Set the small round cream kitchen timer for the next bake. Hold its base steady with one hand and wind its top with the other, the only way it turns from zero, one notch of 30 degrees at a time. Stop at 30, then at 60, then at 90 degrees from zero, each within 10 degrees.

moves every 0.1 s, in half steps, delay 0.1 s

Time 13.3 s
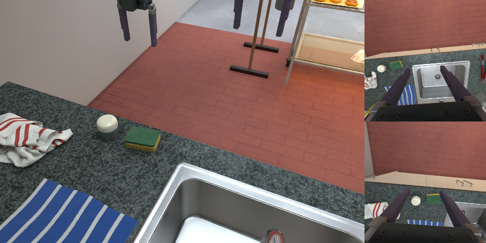C544 R468603442500600500591500459080e476551497 L540571394500600500591500459080e592530395

hold
R500504500 L500504500
R500512500e500512500 L500512500e500512500
R500526500e500526500 L500526500e500526500
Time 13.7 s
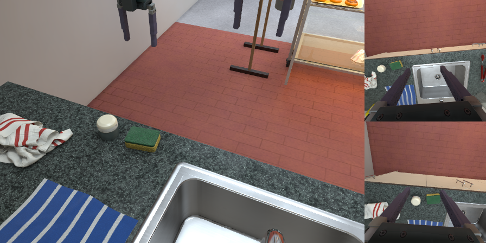C544 R468603442500600500591500459080e476551497 L540571394500600500591500459080e592530395

R500538500e500538500 L500538500e500538500
R500548500e500542500 L500548500e502544499
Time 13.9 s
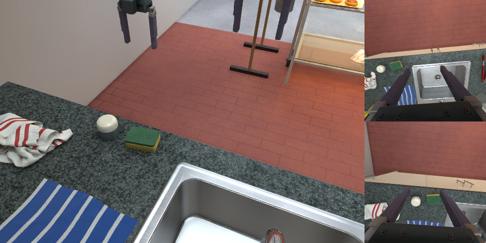C544 R468606442500600500591500459080e476553497 L540574394500600500591500459080e592533395

R500554500e501548502 L500554500e502552499
R500550500e500548500 L500550500e502550499
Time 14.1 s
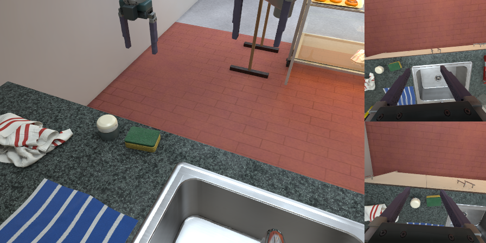C544 R468610442500600500591500459080e476558497 L540579394500600500591500459080e592537395

R500548500e500548500 L500546500e500548500
R500546500e500546500 L500546500e500546500
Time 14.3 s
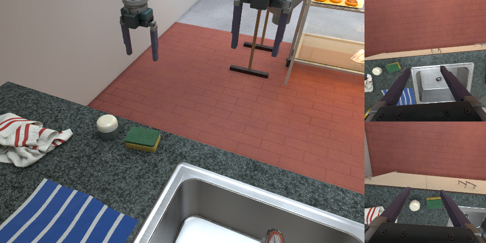C544 R468616442500600500591500459080e476563497 L540584394500600500591500459080e592543395

R500544500e500544500 L500546500e500546500
R500542500e500544500 L500544500e500544500
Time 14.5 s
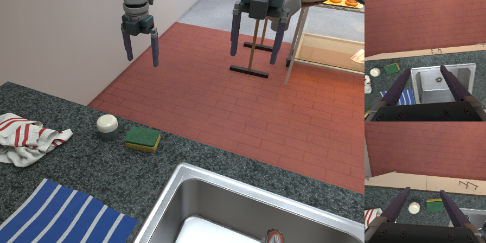C544 R468621442500600500591500459080e476568497 L540589394500600500591500459080e592547395

R500544500e500546500 L500544500e500544500
R500544500e500544500 L500542500e500542500
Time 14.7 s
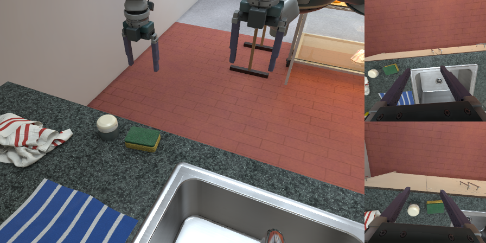C544 R468625442500600500591500459080e476572497 L540594394500600500591500459080e592552395

R500542500e500542500 L500542500e500542500
R500544500e500542500 L500544500e500544500
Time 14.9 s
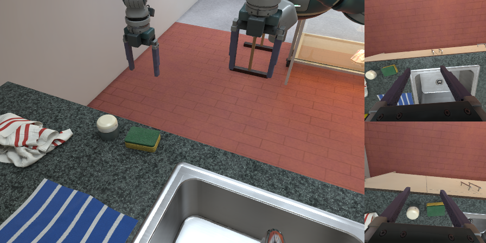C544 R468630442500600500591500459080e476577497 L540598394500600500591500459080e592556395

R500542500e500542500 L500542500e500544500
R500540500e500542500 L500540500e500540500
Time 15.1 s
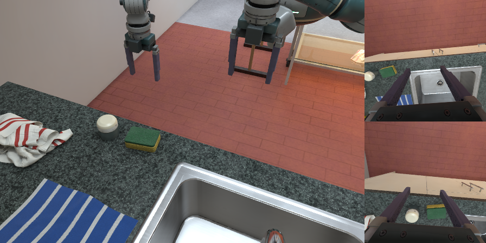C544 R468634442500600500591500459080e476581497 L540603394500600500591500459080e592561395

R500540500e500542500 L500542500e500540500
R500538500e500542500 L500538500e500540500
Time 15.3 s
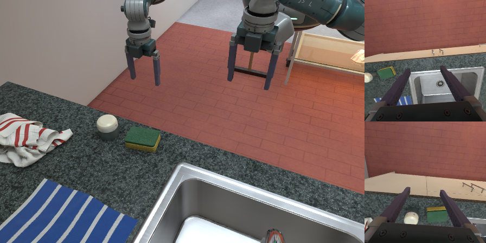C544 R468639442500600500591500459080e476585497 L540607394500600500591500459080e592565395

R500528500e499538498 L500528500e498534501
R500516500e499524498 L500514500
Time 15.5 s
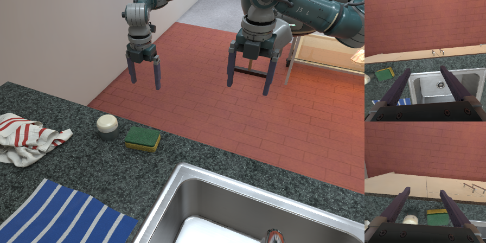C544 R468643442500600500591500459080e476590497 L540611394500600500591500459080e592569395

L500504500
hold
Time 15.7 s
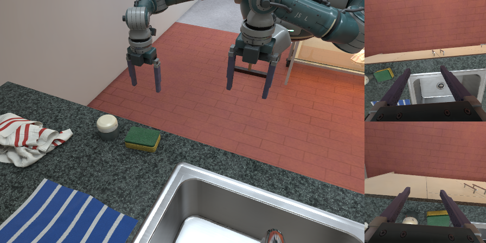C544 R468644442500600500591500459080e476593497 L540613394500600500591500459080e592572395

hold
hold
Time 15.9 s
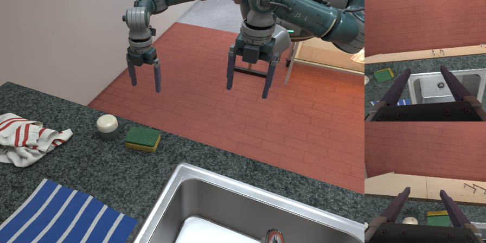C544 R468644442500600500591500459080e476593497 L540613394500600500591500459080e592572395

L500502500
L496506500506494504500e507498496
R499500498 L490510503512486507500
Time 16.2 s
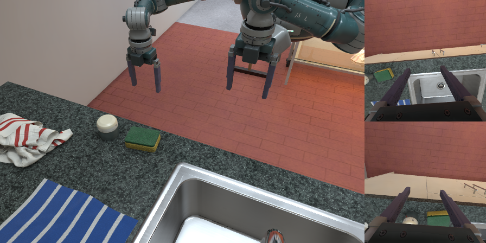C544 R468644442500600500591500459080e476593497 L540613394500600500591500459080e592572395

R493498490498496501500 L484516503518478509500e513500494
R481498480495492503500 L478520504521474512500e510502493
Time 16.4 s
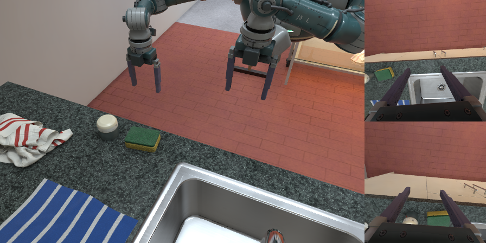C544 R468645442500600500591500459080e476593497 L539614394498600504593504463080e593572395

R471500468492490502500 L475520503522474514500
R464498458490488503500 L473522504522474514500
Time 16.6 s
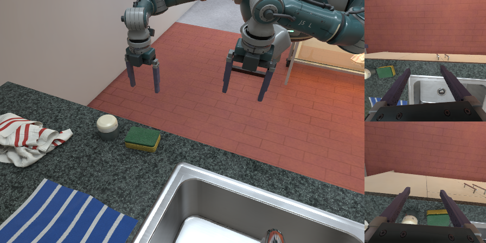C544 R467644441499600499592500462080e476593496 L537616395493599511596510472080e594572394

R459498453490488503500 L475522503522472514500
R457498454490486503500 L475522503522472514500
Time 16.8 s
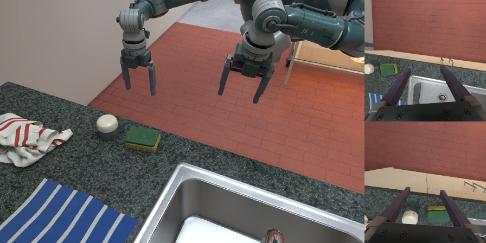C544 R463644436499600495594499465080e476595492 L534618395487598518597516482080e595574394

R457498454490486503500 L474520502520472514500
R457496454491488504500 L474520502520474513500
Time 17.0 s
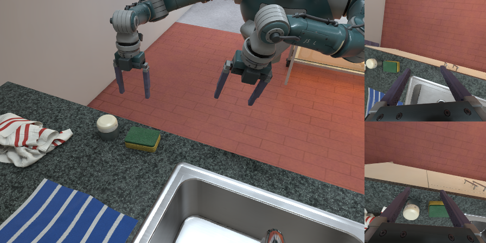C544 R459644432499600492595498470080e476596488 L531620396480595524597522494080e596577393

R458496451489488505500 L474520502521474512500
R459496453488488503500 L475520503522474514500
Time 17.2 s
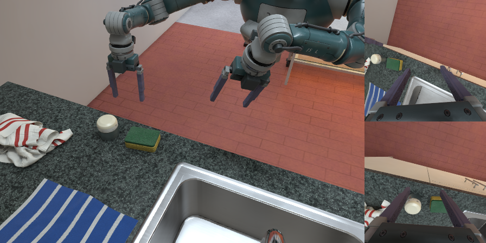C544 R455644427499599489597498474080e476596484 L529622396473592528596526505080e597580393

R456498452488488503500 L475520503522472514500
R459498453490488503500 L474518502522474514500
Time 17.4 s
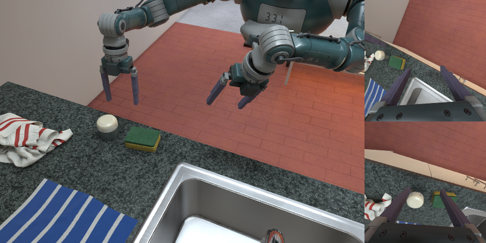C544 R451643422498599485598498479080e477596479 L526624396467588533594530516080e598583392

R464498458491486504500 L476516501522474514500
R469496464489486505500 L478514500522474514500
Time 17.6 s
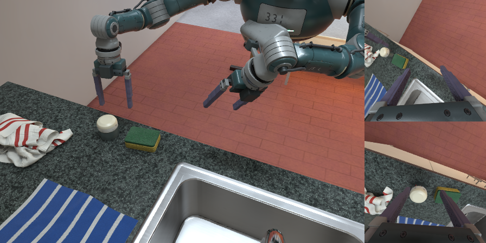C544 R446643417499598481599498483080e477595474 L523626396459584536591532527080e599587392

R475498472491490504500 L485510501519476511500
R481498480493492504500 L489506501513482509500
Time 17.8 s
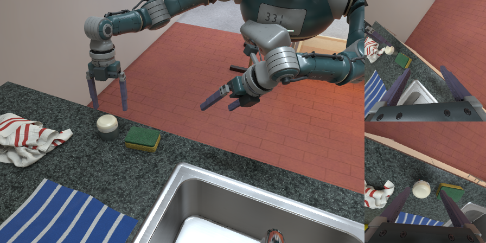C544 R443643413498598478599499489080e478593470 L521627396452579538586534538080e601590392

L494504501507490505500
R496500497 L497502499504496503500
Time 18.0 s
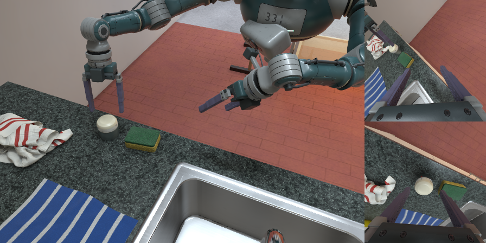C544 R441643411498597475600500491080e479592467 L520628396446575539582535546080e603593392

hold
hold
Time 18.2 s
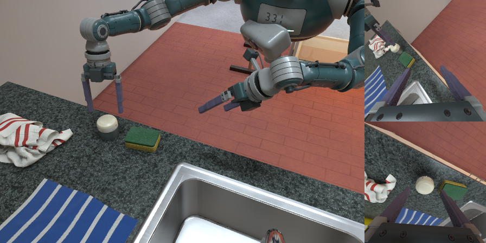C544 R441642411498597475600500492080e479592467 L520628396445574539581535548080e604594392

R500514496
R498528492
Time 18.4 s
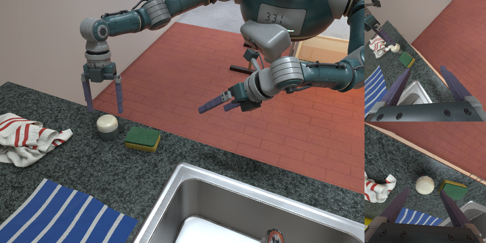C544 R441642411498597475600500492080e479592467 L520628396445574539580535548080e604594392

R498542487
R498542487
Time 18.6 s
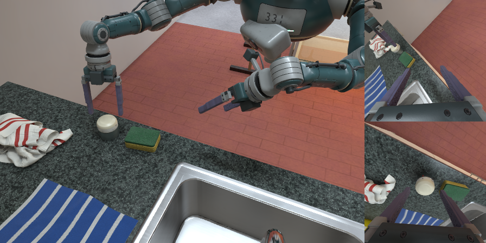C544 R441645410498597475600500492080e479593466 L520628396445574539580535548080e604594392

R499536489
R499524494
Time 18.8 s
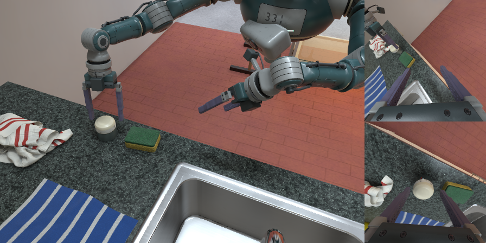C544 R441650409498597475600500492080e480594464 L520628396445574539580535548080e604594392

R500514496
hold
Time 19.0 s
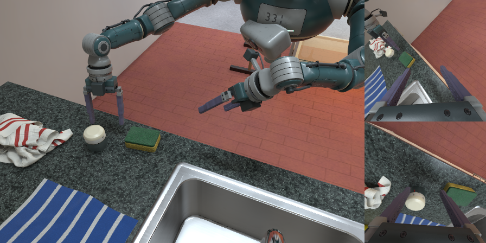C544 R441652408498597475600500492080e481594462 L520628396445574539581535548080e604594392

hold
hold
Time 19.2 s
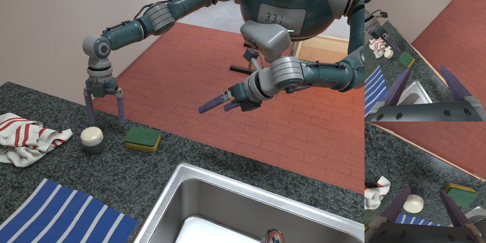C544 R441653408498597475600500492080e481594462 L520628396445574539581535548080e604594392

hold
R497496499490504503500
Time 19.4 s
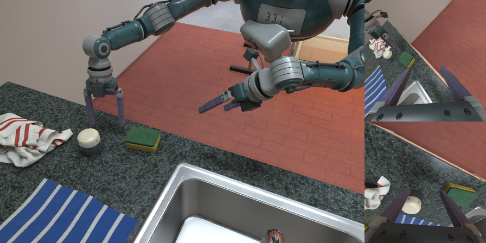C544 R441653408498597475600500492080e481594462 L520628396445574539581535548080e604594392

R496492497480508505500
R496486500472512507500
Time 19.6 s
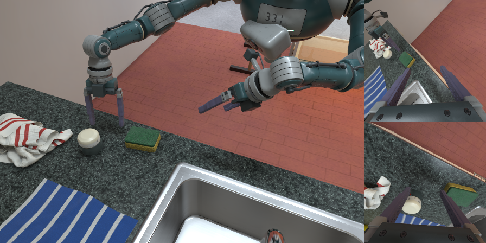C544 R440653407497596473600501491080e481595464 L520628396445574539581535548080e604594392

R496482497468512507500
R492486497466514508500
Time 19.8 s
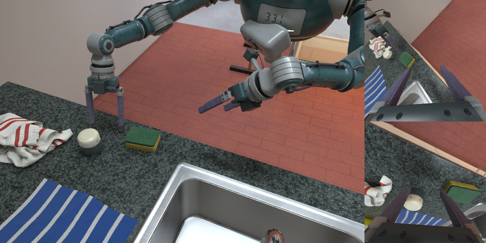C544 R440652407493593464599502487080e480599471 L520628396445574539581535548080e604594392

R489496496464514509500
R490506494464514509500
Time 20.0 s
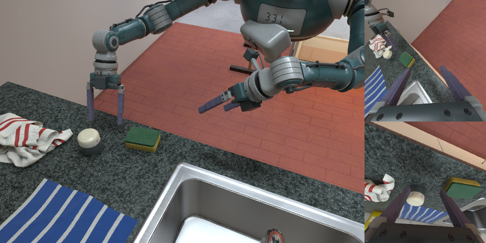C544 R439650407489588454598503482080e479601479 L520628396445574539581535548080e604594392

R490510494464514509500
R489512492464514509500
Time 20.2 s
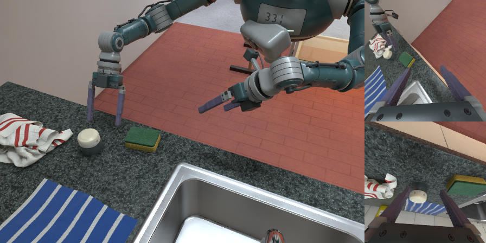C544 R438650406483581444597504477080e480604486 L520628396445574539581535548080e604594392

R489512492464514509500
R491510491465514510500
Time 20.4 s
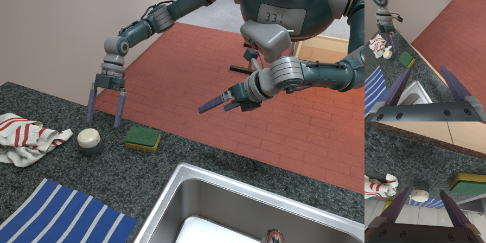C544 R437651406478573435596503471080e481607491 L520628396445574539581535548080e604594392

R492506493467514510500e520526528
R494504496470512508500
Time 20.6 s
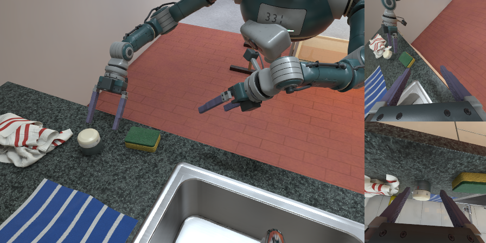C544 R436653405473563428594502466080e484610494 L520628396445574539581535548080e604594392

R494504496474510506500
R492508488485506505500
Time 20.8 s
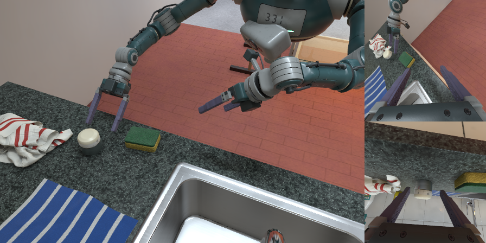C544 R436653404468555423592501462080e485612496 L520628396445574539581535548080e604594392

R489514478 L500500500
R485518465
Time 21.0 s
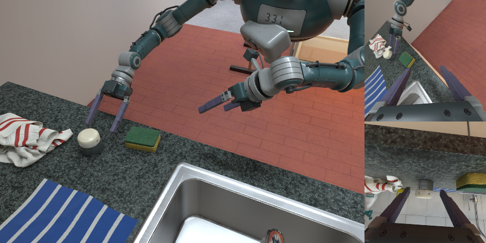C544 R435654404465549420591500459080e487614496 L520628396445574539581535548080e604594392

R480526459
R482526458
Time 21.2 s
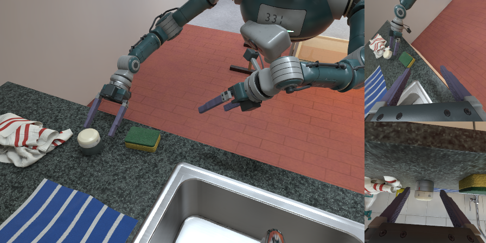C544 R433656400464548420591500459080e487615492 L520628396445574539580535548080e604594392

R482522464
R488516475
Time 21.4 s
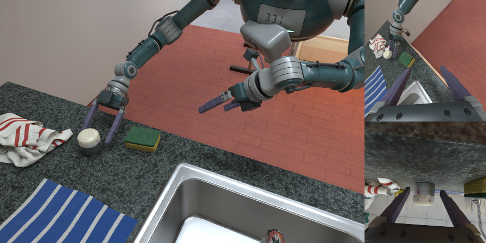C544 R431658396464548420591500459080e487615485 L520628396445574539580535548080e604594392

R492512484
R496506491
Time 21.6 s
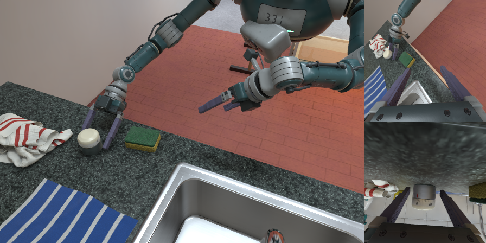C544 R430660393465548420591500459080e488615480 L520628396445574539580535548080e604594392

R498502496
hold
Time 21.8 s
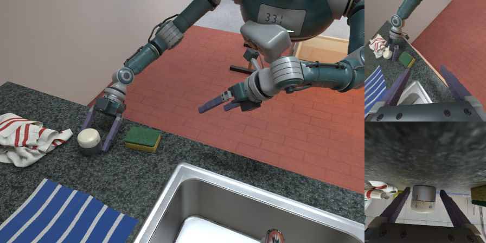C544 R430661392465548420591500460080e488615478 L520628396445574539580535548080e604594392

hold
R500500500500502500460
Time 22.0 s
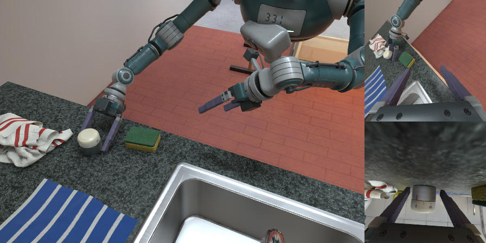C544 R430661392464548420591500459080e488615478 L520628396445574539580535548080e604594392

R500500500500502500460
R500500500500500500460
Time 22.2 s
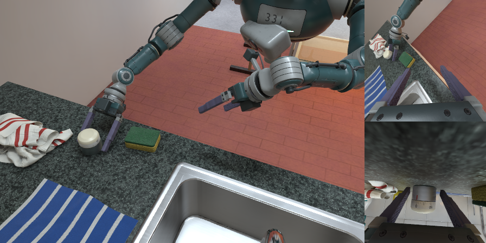C544 R430661392464549420591500459080e488615478 L520628396445574539581535548080e604594392

hold
R500500500500500500460
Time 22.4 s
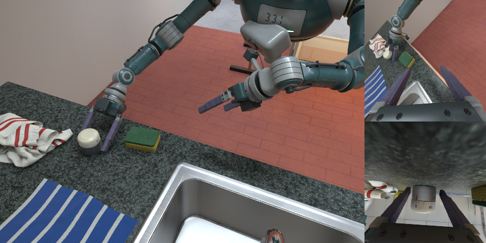C544 R430661392464549420591500459073e488615478 L520628396445574539581535548080e604594392

R500500500500500500460
R500500500500500500490
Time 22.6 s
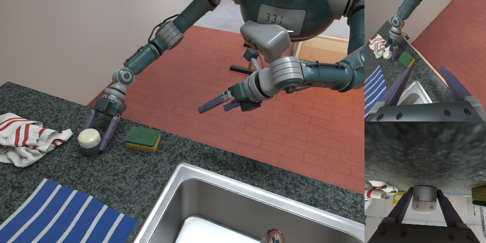C544 R430661392464549420591500459061e488615478 L520628396445574539581535548080e604594392

R500500500500500500490
R500500500500500500490
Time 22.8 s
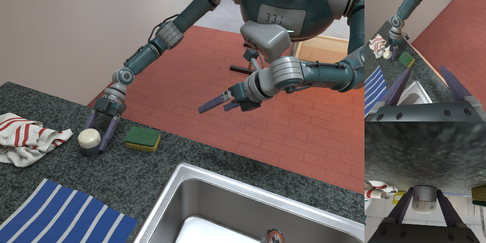C544 R430661392464549420591500459061e488615478 L520628396445574539581535548080e604594392

hold
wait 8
R502486499500494500500 L505500496497500495500
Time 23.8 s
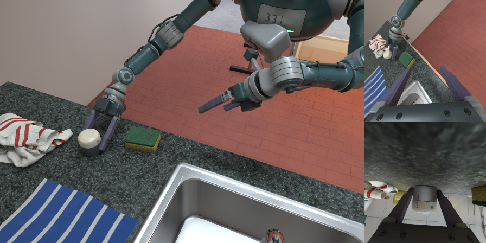C544 R430661392464549420591500459061e488615478 L520628396445574539581535548080e604594392

R504470500500488500500 L510500488493500490500
R512450497500482500500 L515498481490498485500
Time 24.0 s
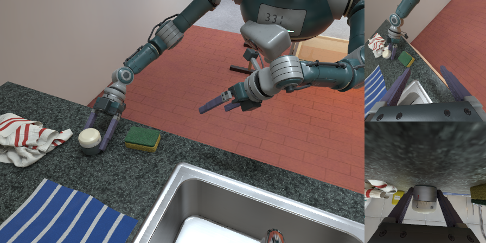C544 R430659392466549420592500461061e488615478 L520628396446575538581534548080e604594392

R530440492500480500500 L522498476488498484500
R562444485500478500500 L524498472487500482500
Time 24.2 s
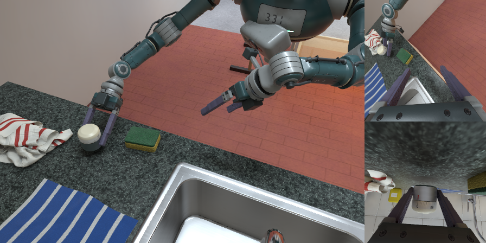C544 R431654391471549418595500467061e486613480 L522628394450579535583531547080e603592392

R592460479499478498500 L524498472487500482500
R613478476497478499500 L523498473488498479500
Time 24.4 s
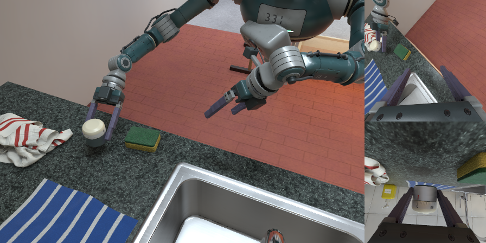C544 R439649390478549416597501475061e484612484 L524628391455584531585528545080e603589391

R619492475497478499500 L524498472486498480500
R621498474500478500500 L524498472487500482500
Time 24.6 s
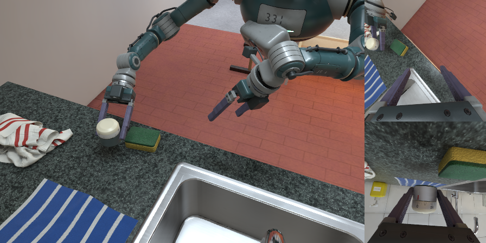C544 R450647388484549414598500482061e484612488 L527628388462588527586524545080e601586391

R619500475500476500500 L525498474487500482500
R619498475500476500500 L524498472487498482500
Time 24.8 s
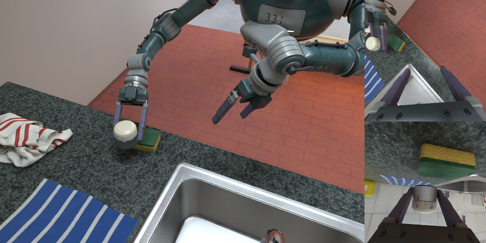C544 R462647385490549413599500489061e486614489 L530628385467592523587520544080e600584391

R619500475499478498500 L524500472487498482500
R619500475499478498500 L524500472489498481500
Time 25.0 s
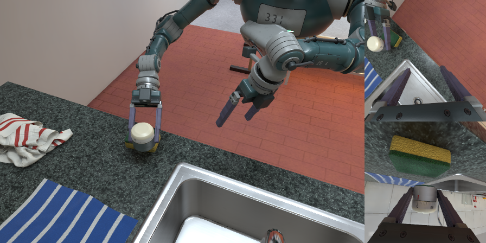C544 R475647383498549413600500497061e487616489 L532627383473595518588517544080e599582392

R617498476499478498500 L524500472489500481500
R617498476498478501500 L523498473487500482500
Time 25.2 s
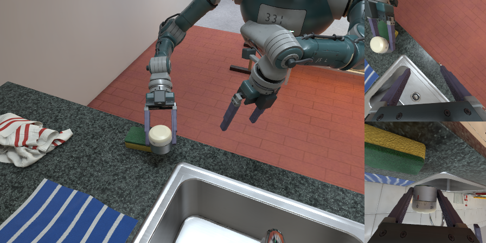C544 R487647380504549413600500505061e490618488 L535627380479597514589512544080e598580392

R617498476498478501500 L523500473487498482500
R618500478500478500500 L523500473486498480500
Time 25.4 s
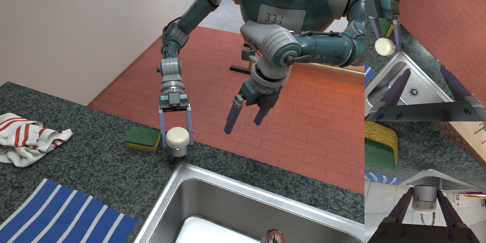C544 R499647378511549413599500512061e492621486 L537627377486598510590509543080e596578393

R618498478500478500500 L520500477487500482500
R616498478500478500500 L516500483488500484500
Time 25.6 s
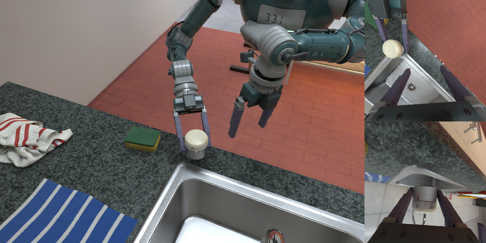C544 R511647376517549415598500520061e496623483 L539627374493600505590504543080e594577394

R616498478499476498500 L512500488491500487500
R606498479499476498500
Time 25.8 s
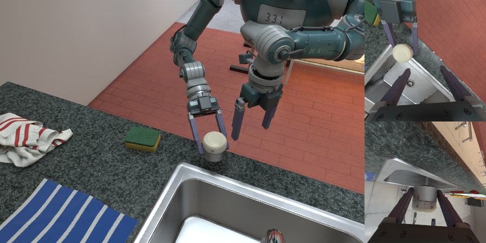C544 R523647374524549416596500527061e499626479 L541627373498600501590501543080e593576395

R591498482500478500500
R568500489500482500500
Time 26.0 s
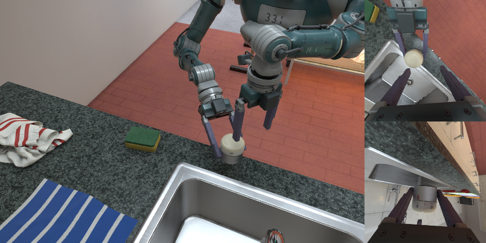C544 R534647371531549418593500536061e502627475 L541627372500600500590500543080e591575396

R548500494500486500500
R525500497500490500500
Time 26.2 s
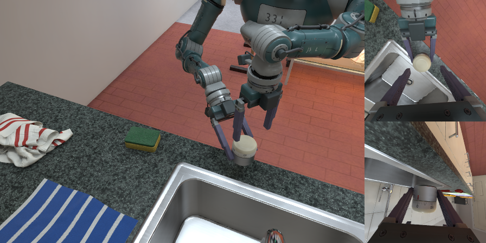C544 R540647371536549420591500541061e504627472 L541627372500600500590500543080e591575396

hold
hold
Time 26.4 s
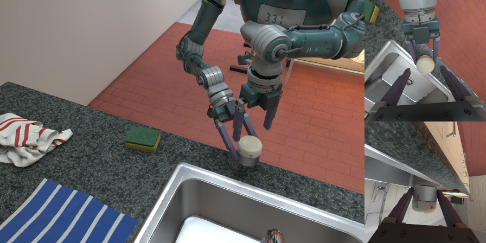C544 R543647370538549422590500544061e505627470 L541627372500600500590500543080e591575396

hold
L500516500
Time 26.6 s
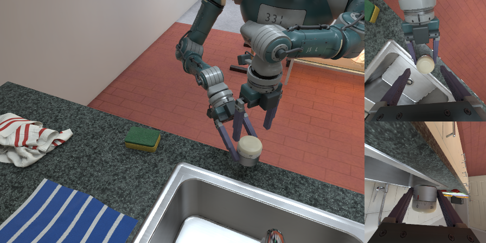C544 R542647370538549422590500544061e505627470 L541627372500600500590500543080e591575396

L500530500
L500542500
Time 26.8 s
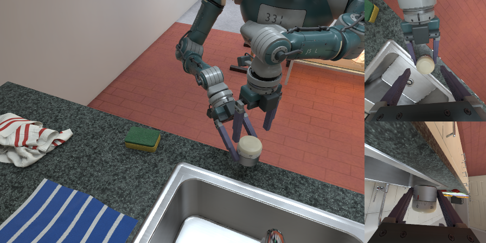C544 R542647370538549422590500544061e505627470 L541629372500600500590500543080e591576396

L500544500500500500460
L500538500500500500460
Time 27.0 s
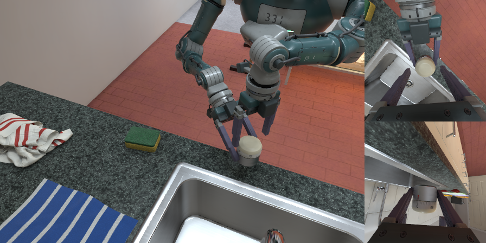C544 R542647370538549422590500544061e505627470 L541634372500600500590500543080e592578395

L500526500500500500460
R500498500 L499514498498500501460
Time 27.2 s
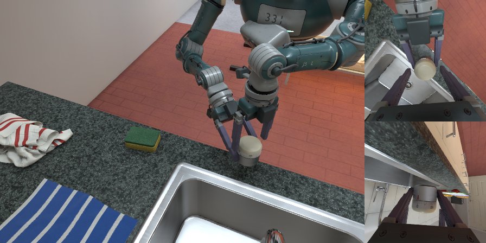C544 R542647370538549422590500544061e505627470 L541637372500600500590500543073e592580395

L500504500498500501460
L500500500500500500460
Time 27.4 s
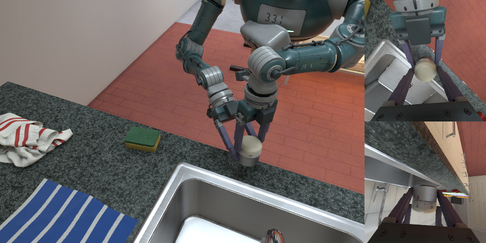C544 R542647370538549422590500544061e505627470 L541638372500600500590500543061e592581395

L500500500500500500490
L500500500500500500490
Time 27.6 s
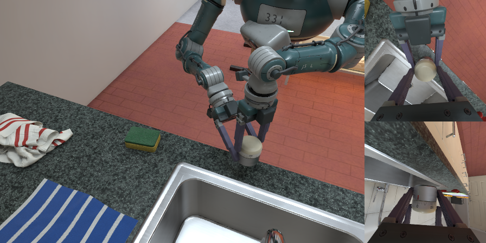C544 R542647370538549422590500544061e505627470 L541638372500600500590500543061e592581395

L500500500500500500490
hold
hold
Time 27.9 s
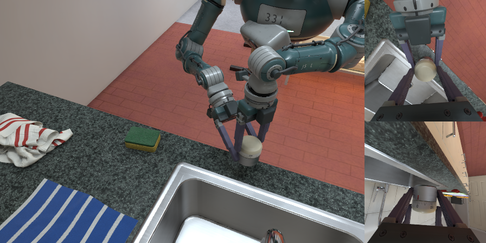C544 R542647370538549422590500544061e505627470 L541638372500600500590500543061e592581395

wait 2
L500502500500512500500
L500502500500526500500
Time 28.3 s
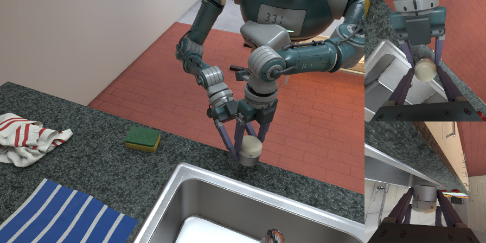C544 R542647370538549422590500544061e505627470 L541638372500600500590500543061e592581395

L500500500500538500500
L500500500500540500500
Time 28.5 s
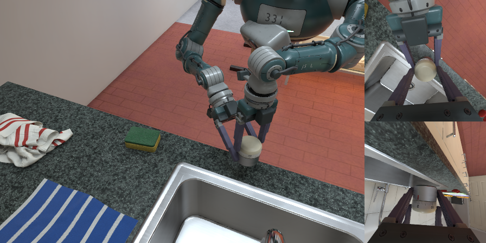C544 R542647370538549422590500543061e505627470 L541638372500600500593500536061e592581395

L500500500500542500500
L500502500500542500500
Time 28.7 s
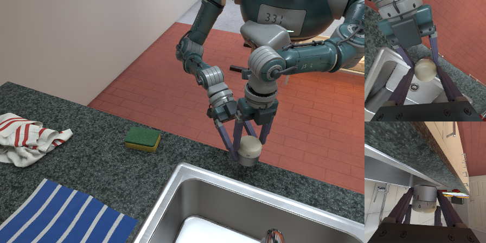C544 R542647370538549421590500543061e505627470 L541638372500600500597500523061e592581395

L500502500500540500500
L500500500500534500500
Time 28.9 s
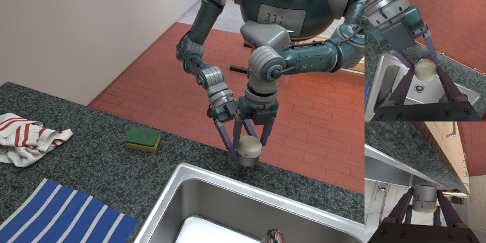C544 R542647370538549421590500543061e505627470 L541638372500600500600500508061e592581395

L500500500500520500500
L499500498500508500500
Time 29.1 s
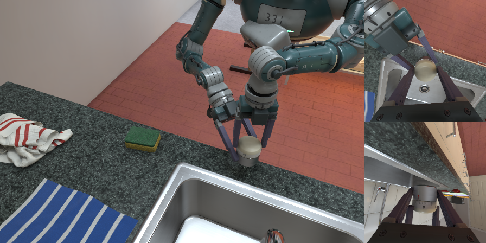C544 R542647370538549421590500543061e505627470 L541638372500600500600500496061e592581395

hold
hold
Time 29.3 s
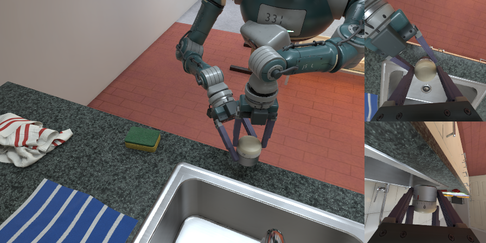C544 R542647370538549421590500543061e505627470 L541638372500600500600500492061e592581395

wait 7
L500502500500502500500
L500502500500514500500
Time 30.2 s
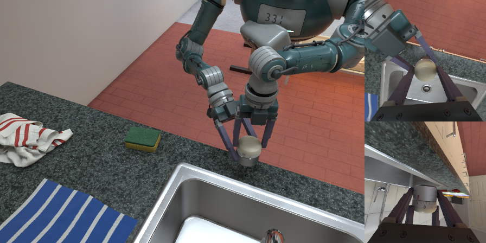C544 R542647370538549421590500543061e505627470 L541638372500600500600500492061e592581395

L498502501500528500500e500494500
L498500501499536498500
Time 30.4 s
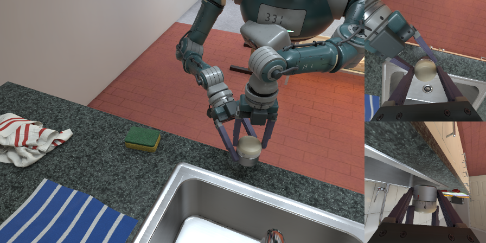C544 R542647370538549422590500543061e505627470 L542638372500600500599500486061e592581395

L497500499499540498500
R503498501498498501500 L500500500500542500500
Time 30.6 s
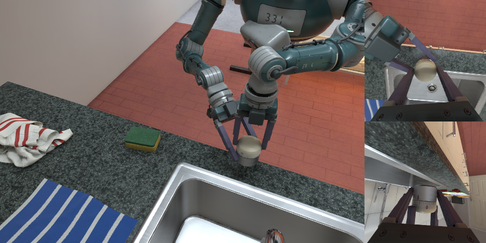C544 R542647370538549421590499543061e505627470 L541638372500600500597500474061e592580395

L500502500500542500500
L498502501500540500500
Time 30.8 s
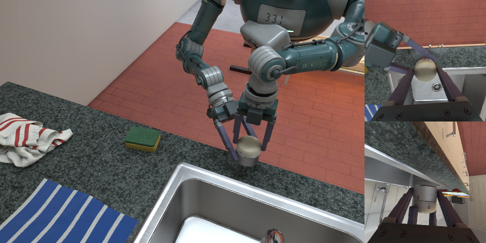C544 R542647370538549421590500543061e505627470 L542638372500600500592500460061e592580395

L497502499500534500500
L497500499500522500500
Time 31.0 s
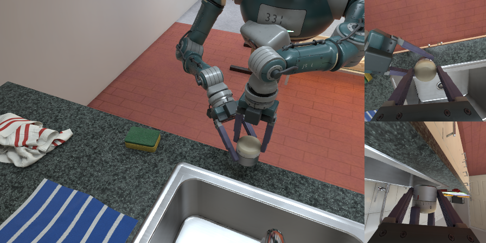C544 R542647370538549421590500543061e505627470 L542638372500600500586500449061e592580395

L497500499500510500500
hold
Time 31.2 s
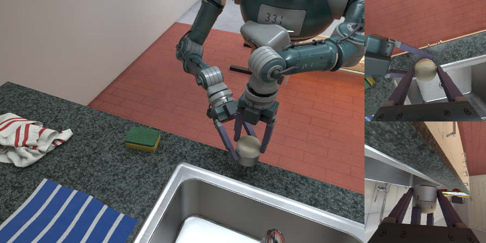C544 R542647370538549421590500543061e505627470 L542638372500600500582500443061e592580395

hold
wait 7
L497502499498504501500
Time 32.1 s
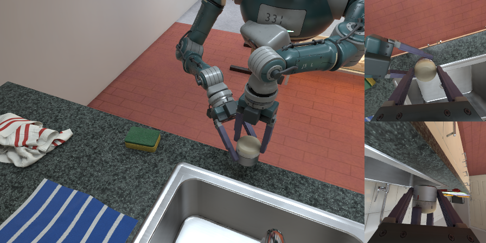C544 R542647370538548421590500543061e505627470 L542638372501600500582500443061e592580395

L497502499498514501500
L497502499500526500500
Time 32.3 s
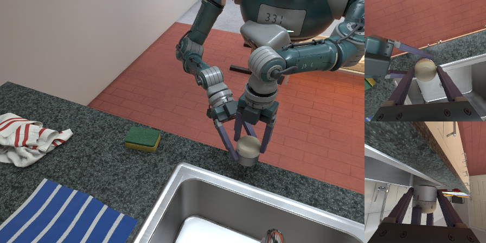C544 R542647370538548421590500543061e505627470 L542638372500600500581500442061e592580395

L497502499500536500500
L497500499500542500500
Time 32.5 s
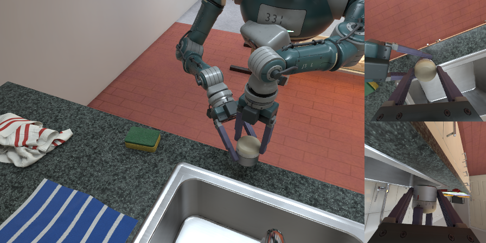C544 R542647370538549421590500543061e505627471 L542638372501600500575500434061e592580395

L496500502499542503500
L496502502499542503500
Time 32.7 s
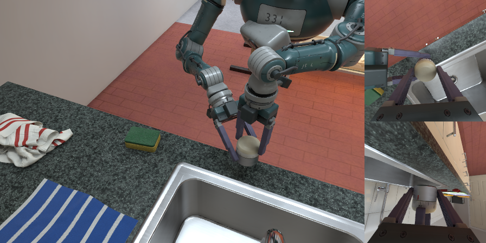C544 R542647370538549421590500543061e505627471 L542638372501600500564500424061e592580395

L496502502501540502500
L496502500500536500500
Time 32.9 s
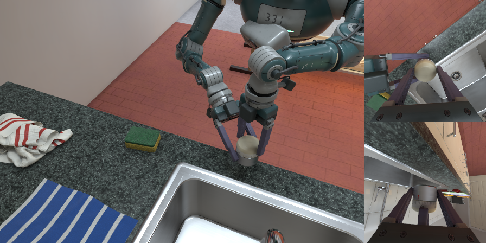C544 R542647370537549421590500543061e505627471 L542638372500600500553500415061e592580395

L496500500501522502500
L496500502501510502500
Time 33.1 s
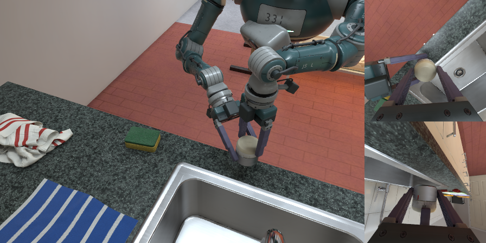C544 R542647370538549421590500543061e505627471 L542638372501600500543500410061e592580395

hold
hold
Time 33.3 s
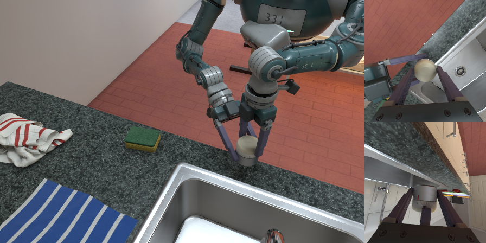C544 R542647370538549421590500543061e505627470 L542638372501600500542500409061e592580395

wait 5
L496502502501500502519
hold
hold
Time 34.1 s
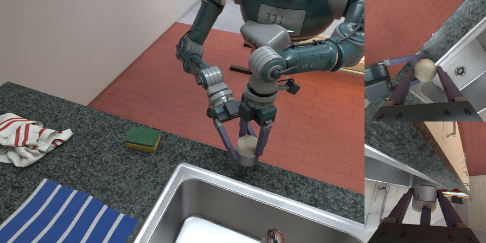C544 R542647370538549421590500543061e505627471 L542638372501600500542500409061e592580395

L496500502
hold
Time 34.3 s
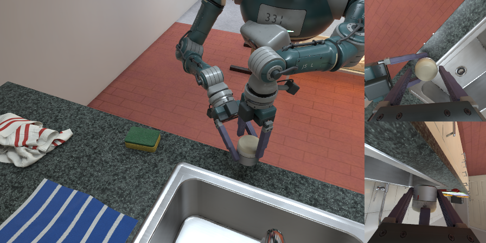C544 R542647370538548421590500544061e505627470 L541638372500600500542500409077e592580395

hold
L499498498
L500488500
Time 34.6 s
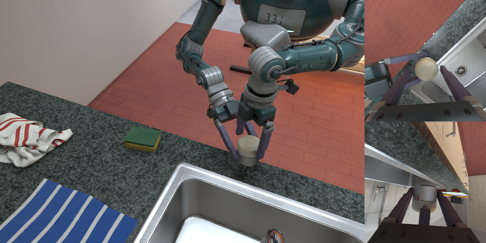C544 R542647370538548421590500544061e505627470 L541638373500600500542500409080e592580395

L500474500
L502454504
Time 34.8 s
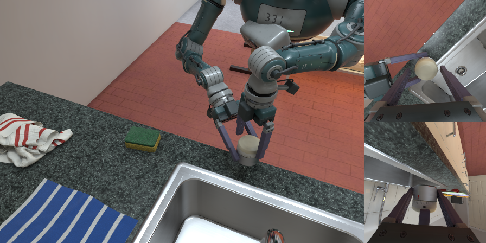C544 R542647370538549421590500544061e505627470 L541638372500600500542500409080e592580395

R497500499500502500500e502500499 L504438509e508464494
R486500503500506500500e504504507 L510432520e517462489
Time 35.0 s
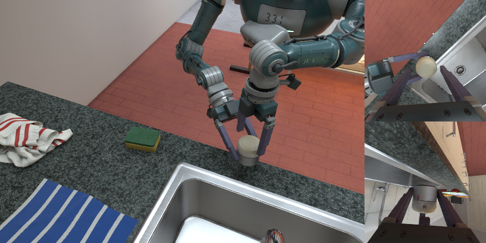C544 R542647370538549421590500544061e505627470 L541633373500600500542500409080e592578395

R471500505500512500500 L515436526e523466489
R451500509500516500500 L514450529
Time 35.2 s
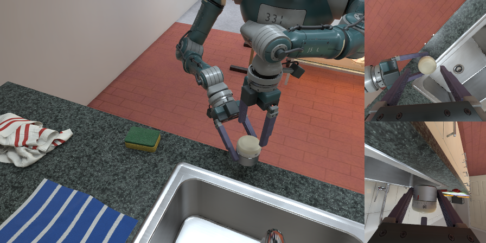C544 R541647370537549421591500542061e505627471 L542626374500600500542500409080e594574394

R432500511500520500500 L511466523
R410498515500522500500 L505482515
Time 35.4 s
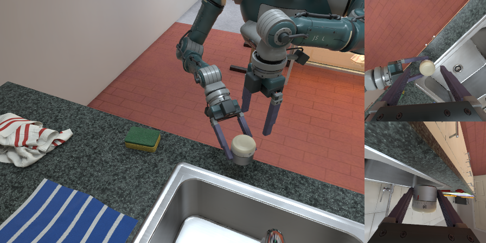C544 R537647371533549419593500537061e505627473 L544621377500600500542500409080e596571393

R395498518500522500500
R385498521500522500500
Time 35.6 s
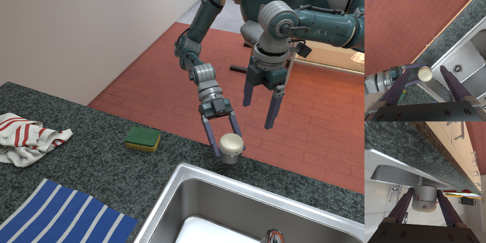C544 R528647373526549417595500530061e502627477 L545618379500600500542500409080e597570392

R385500521500522500500
R386500522500522500500
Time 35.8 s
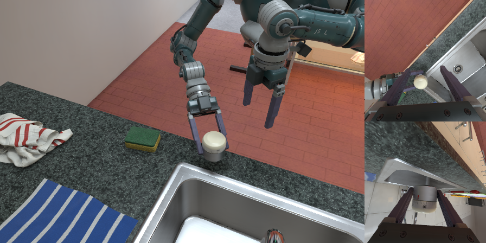C544 R517647375520549415597500523061e499625480 L544618379500600500542500409080e597570393

R388500522498522501500
R384500523500522500500
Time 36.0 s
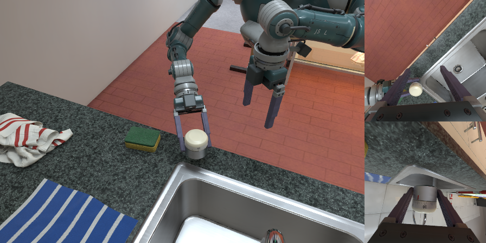C544 R505647377514549414599500515061e495623484 L544618379500600500542500409080e597570393

R386500522500522500500
R385498521500522500500
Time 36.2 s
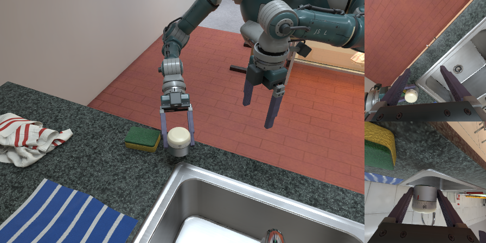C544 R494647379507549413600500508061e492620487 L544618379500600500542500409080e597570393

R386500522500522500500
R386498522500524500500
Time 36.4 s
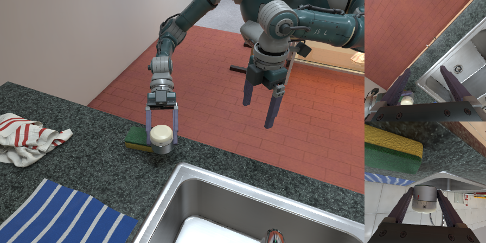C544 R482647381500549413600499500061e490618489 L544618379500600500542500409080e597570393

R384498523501524502500
R384500523501522502500
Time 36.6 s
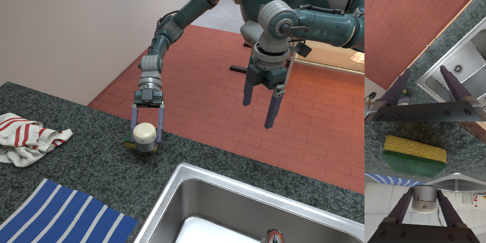C544 R470647384494549413600499492061e487615490 L544619379500600500542500409080e597570393

R386500522498522501500
R393500522498522501500
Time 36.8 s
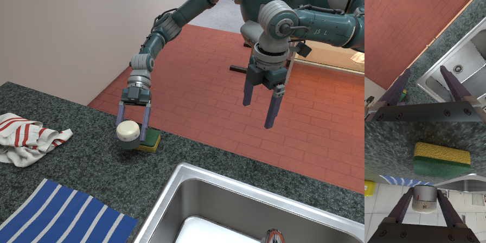C544 R458647386487549414599500484061e485613490 L544618379500600500542500409080e597570393

R401502522500522500500
R414512520500522500500
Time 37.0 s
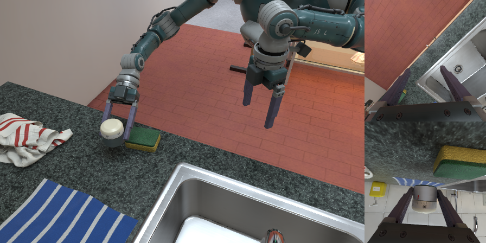C544 R447647388480548415597500477061e484612488 L544619379500600500542500409080e597570393

R426526516500522500500
R447538510501520502500
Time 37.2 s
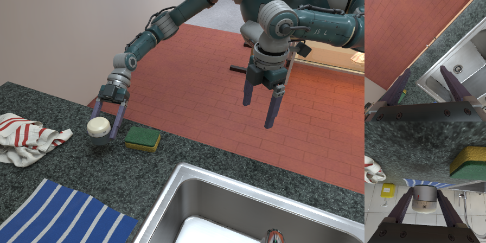C544 R438648390474548417595499470061e484611486 L544618379500600500542500409080e597570393

R465544506501516502500
R482544504500510500500
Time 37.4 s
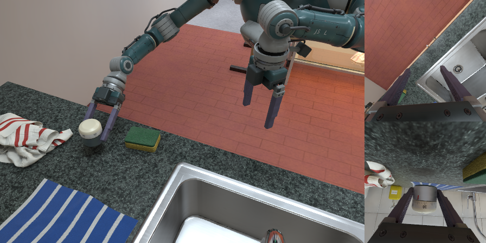C544 R432651391468548419593500463061e485612483 L544618379500600500542500409080e597570393

R492540502
R498528501
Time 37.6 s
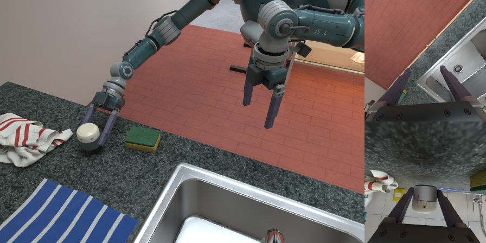C544 R430656392464549420591500459061e486613481 L544618379500600500542500409080e597570393

R500518500
R500510500
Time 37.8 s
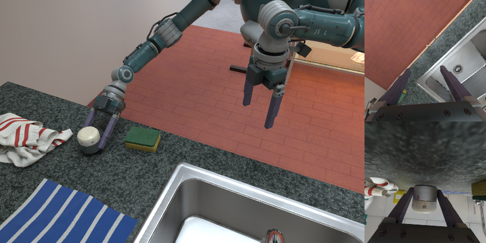C544 R430659392464548420591500459061e487614479 L544618379500600500542500409080e597570393

hold
hold
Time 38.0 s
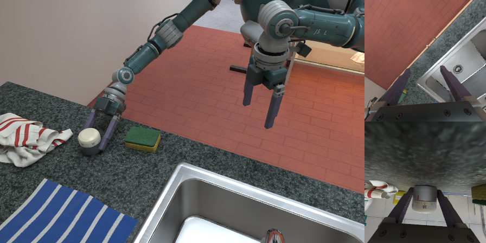C544 R430661392464548420591500459061e487615478 L544618379500600500542500409080e597570393

hold
R500500500500500500519
hold
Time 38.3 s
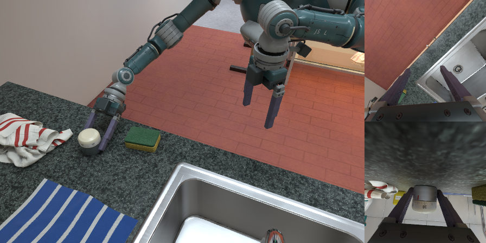C544 R430661392464549420591500459061e487615478 L544618379500600500542500409080e597570393

hold
hold
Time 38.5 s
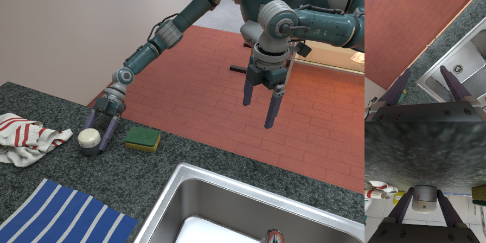C544 R429661392464549420591500459063e487614478 L544618379500600500542500409080e597570393

hold
hold
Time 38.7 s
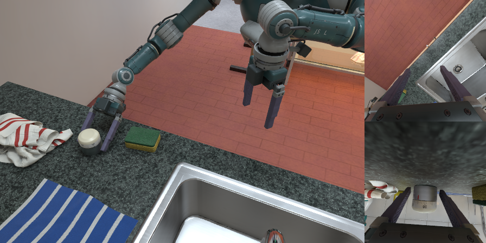C544 R429661392464549420591500459080e487615478 L544618379500600500542500409080e597570393

R502496508
R508486521
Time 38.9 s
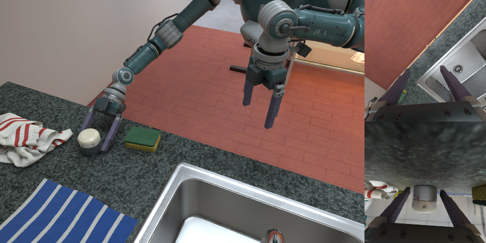C544 R429661392464548420591500459080e487615478 L544618379500600500542500409080e597570393

R518474542
R527458560
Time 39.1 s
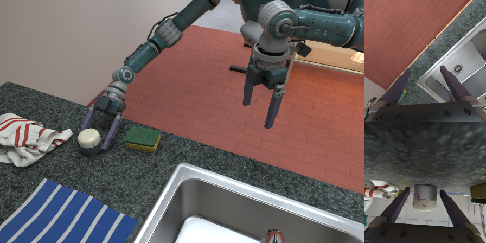C544 R430659394464549420591500459080e487614482 L544618379500600500542500409080e597570393

R534446570e497478606
R536436574e504472603
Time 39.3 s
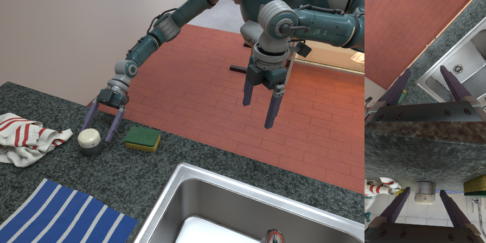C544 R432656400464549420591500459080e485613491 L544618379500600500542500409080e597570393

R533436566
R525448550
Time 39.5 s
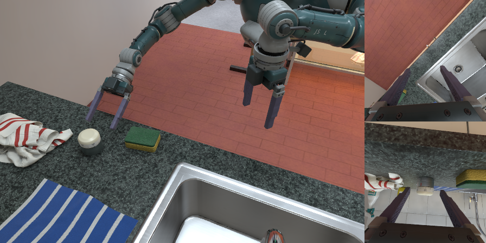C544 R436649407464549420591500459080e486610502 L544618379500600500542500409080e597570393

R515466531
R505484515
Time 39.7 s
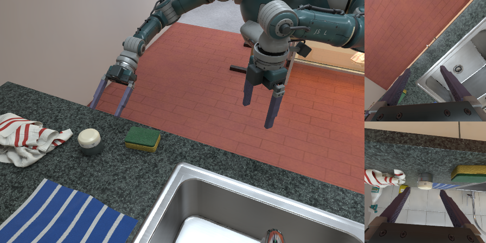C544 R439644413464549420591500459080e486607509 L544618379500600500542500409080e597570393

hold
hold
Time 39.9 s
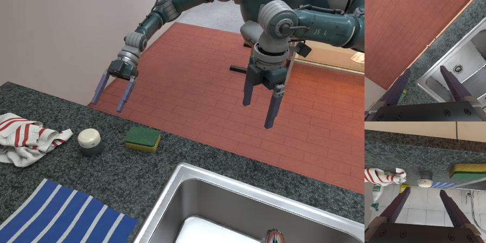C544 R440642415464549420591500459080e487606512 L544618379500600500542500409080e597570393

hold
hold
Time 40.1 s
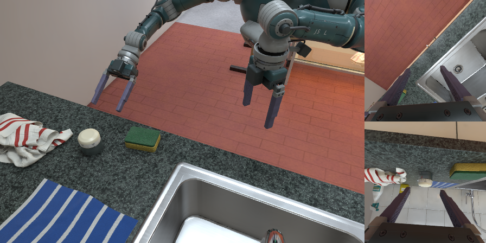C544 R440642415464549420591500459080e487606512 L544618379500600500542500409080e597570393

R500500500
hold
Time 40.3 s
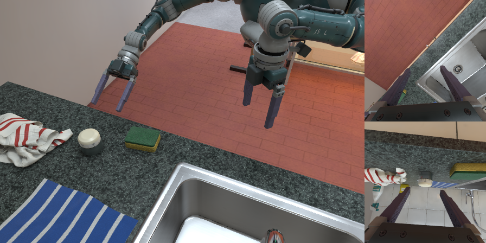C544 R440642415464549420591500459080e487606512 L544618379500600500542500409080e597570393

hold
hold
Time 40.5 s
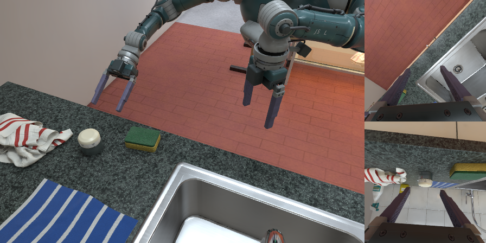C544 R440642415464549420591500459080e487606512 L544618379500600500542500409080e597570393

hold
hold
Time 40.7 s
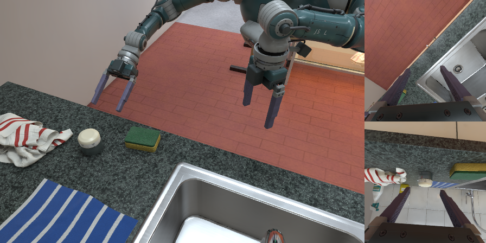C544 R440642415464549420591500459080e487606512 L544618379500600500542500409080e597570393

done
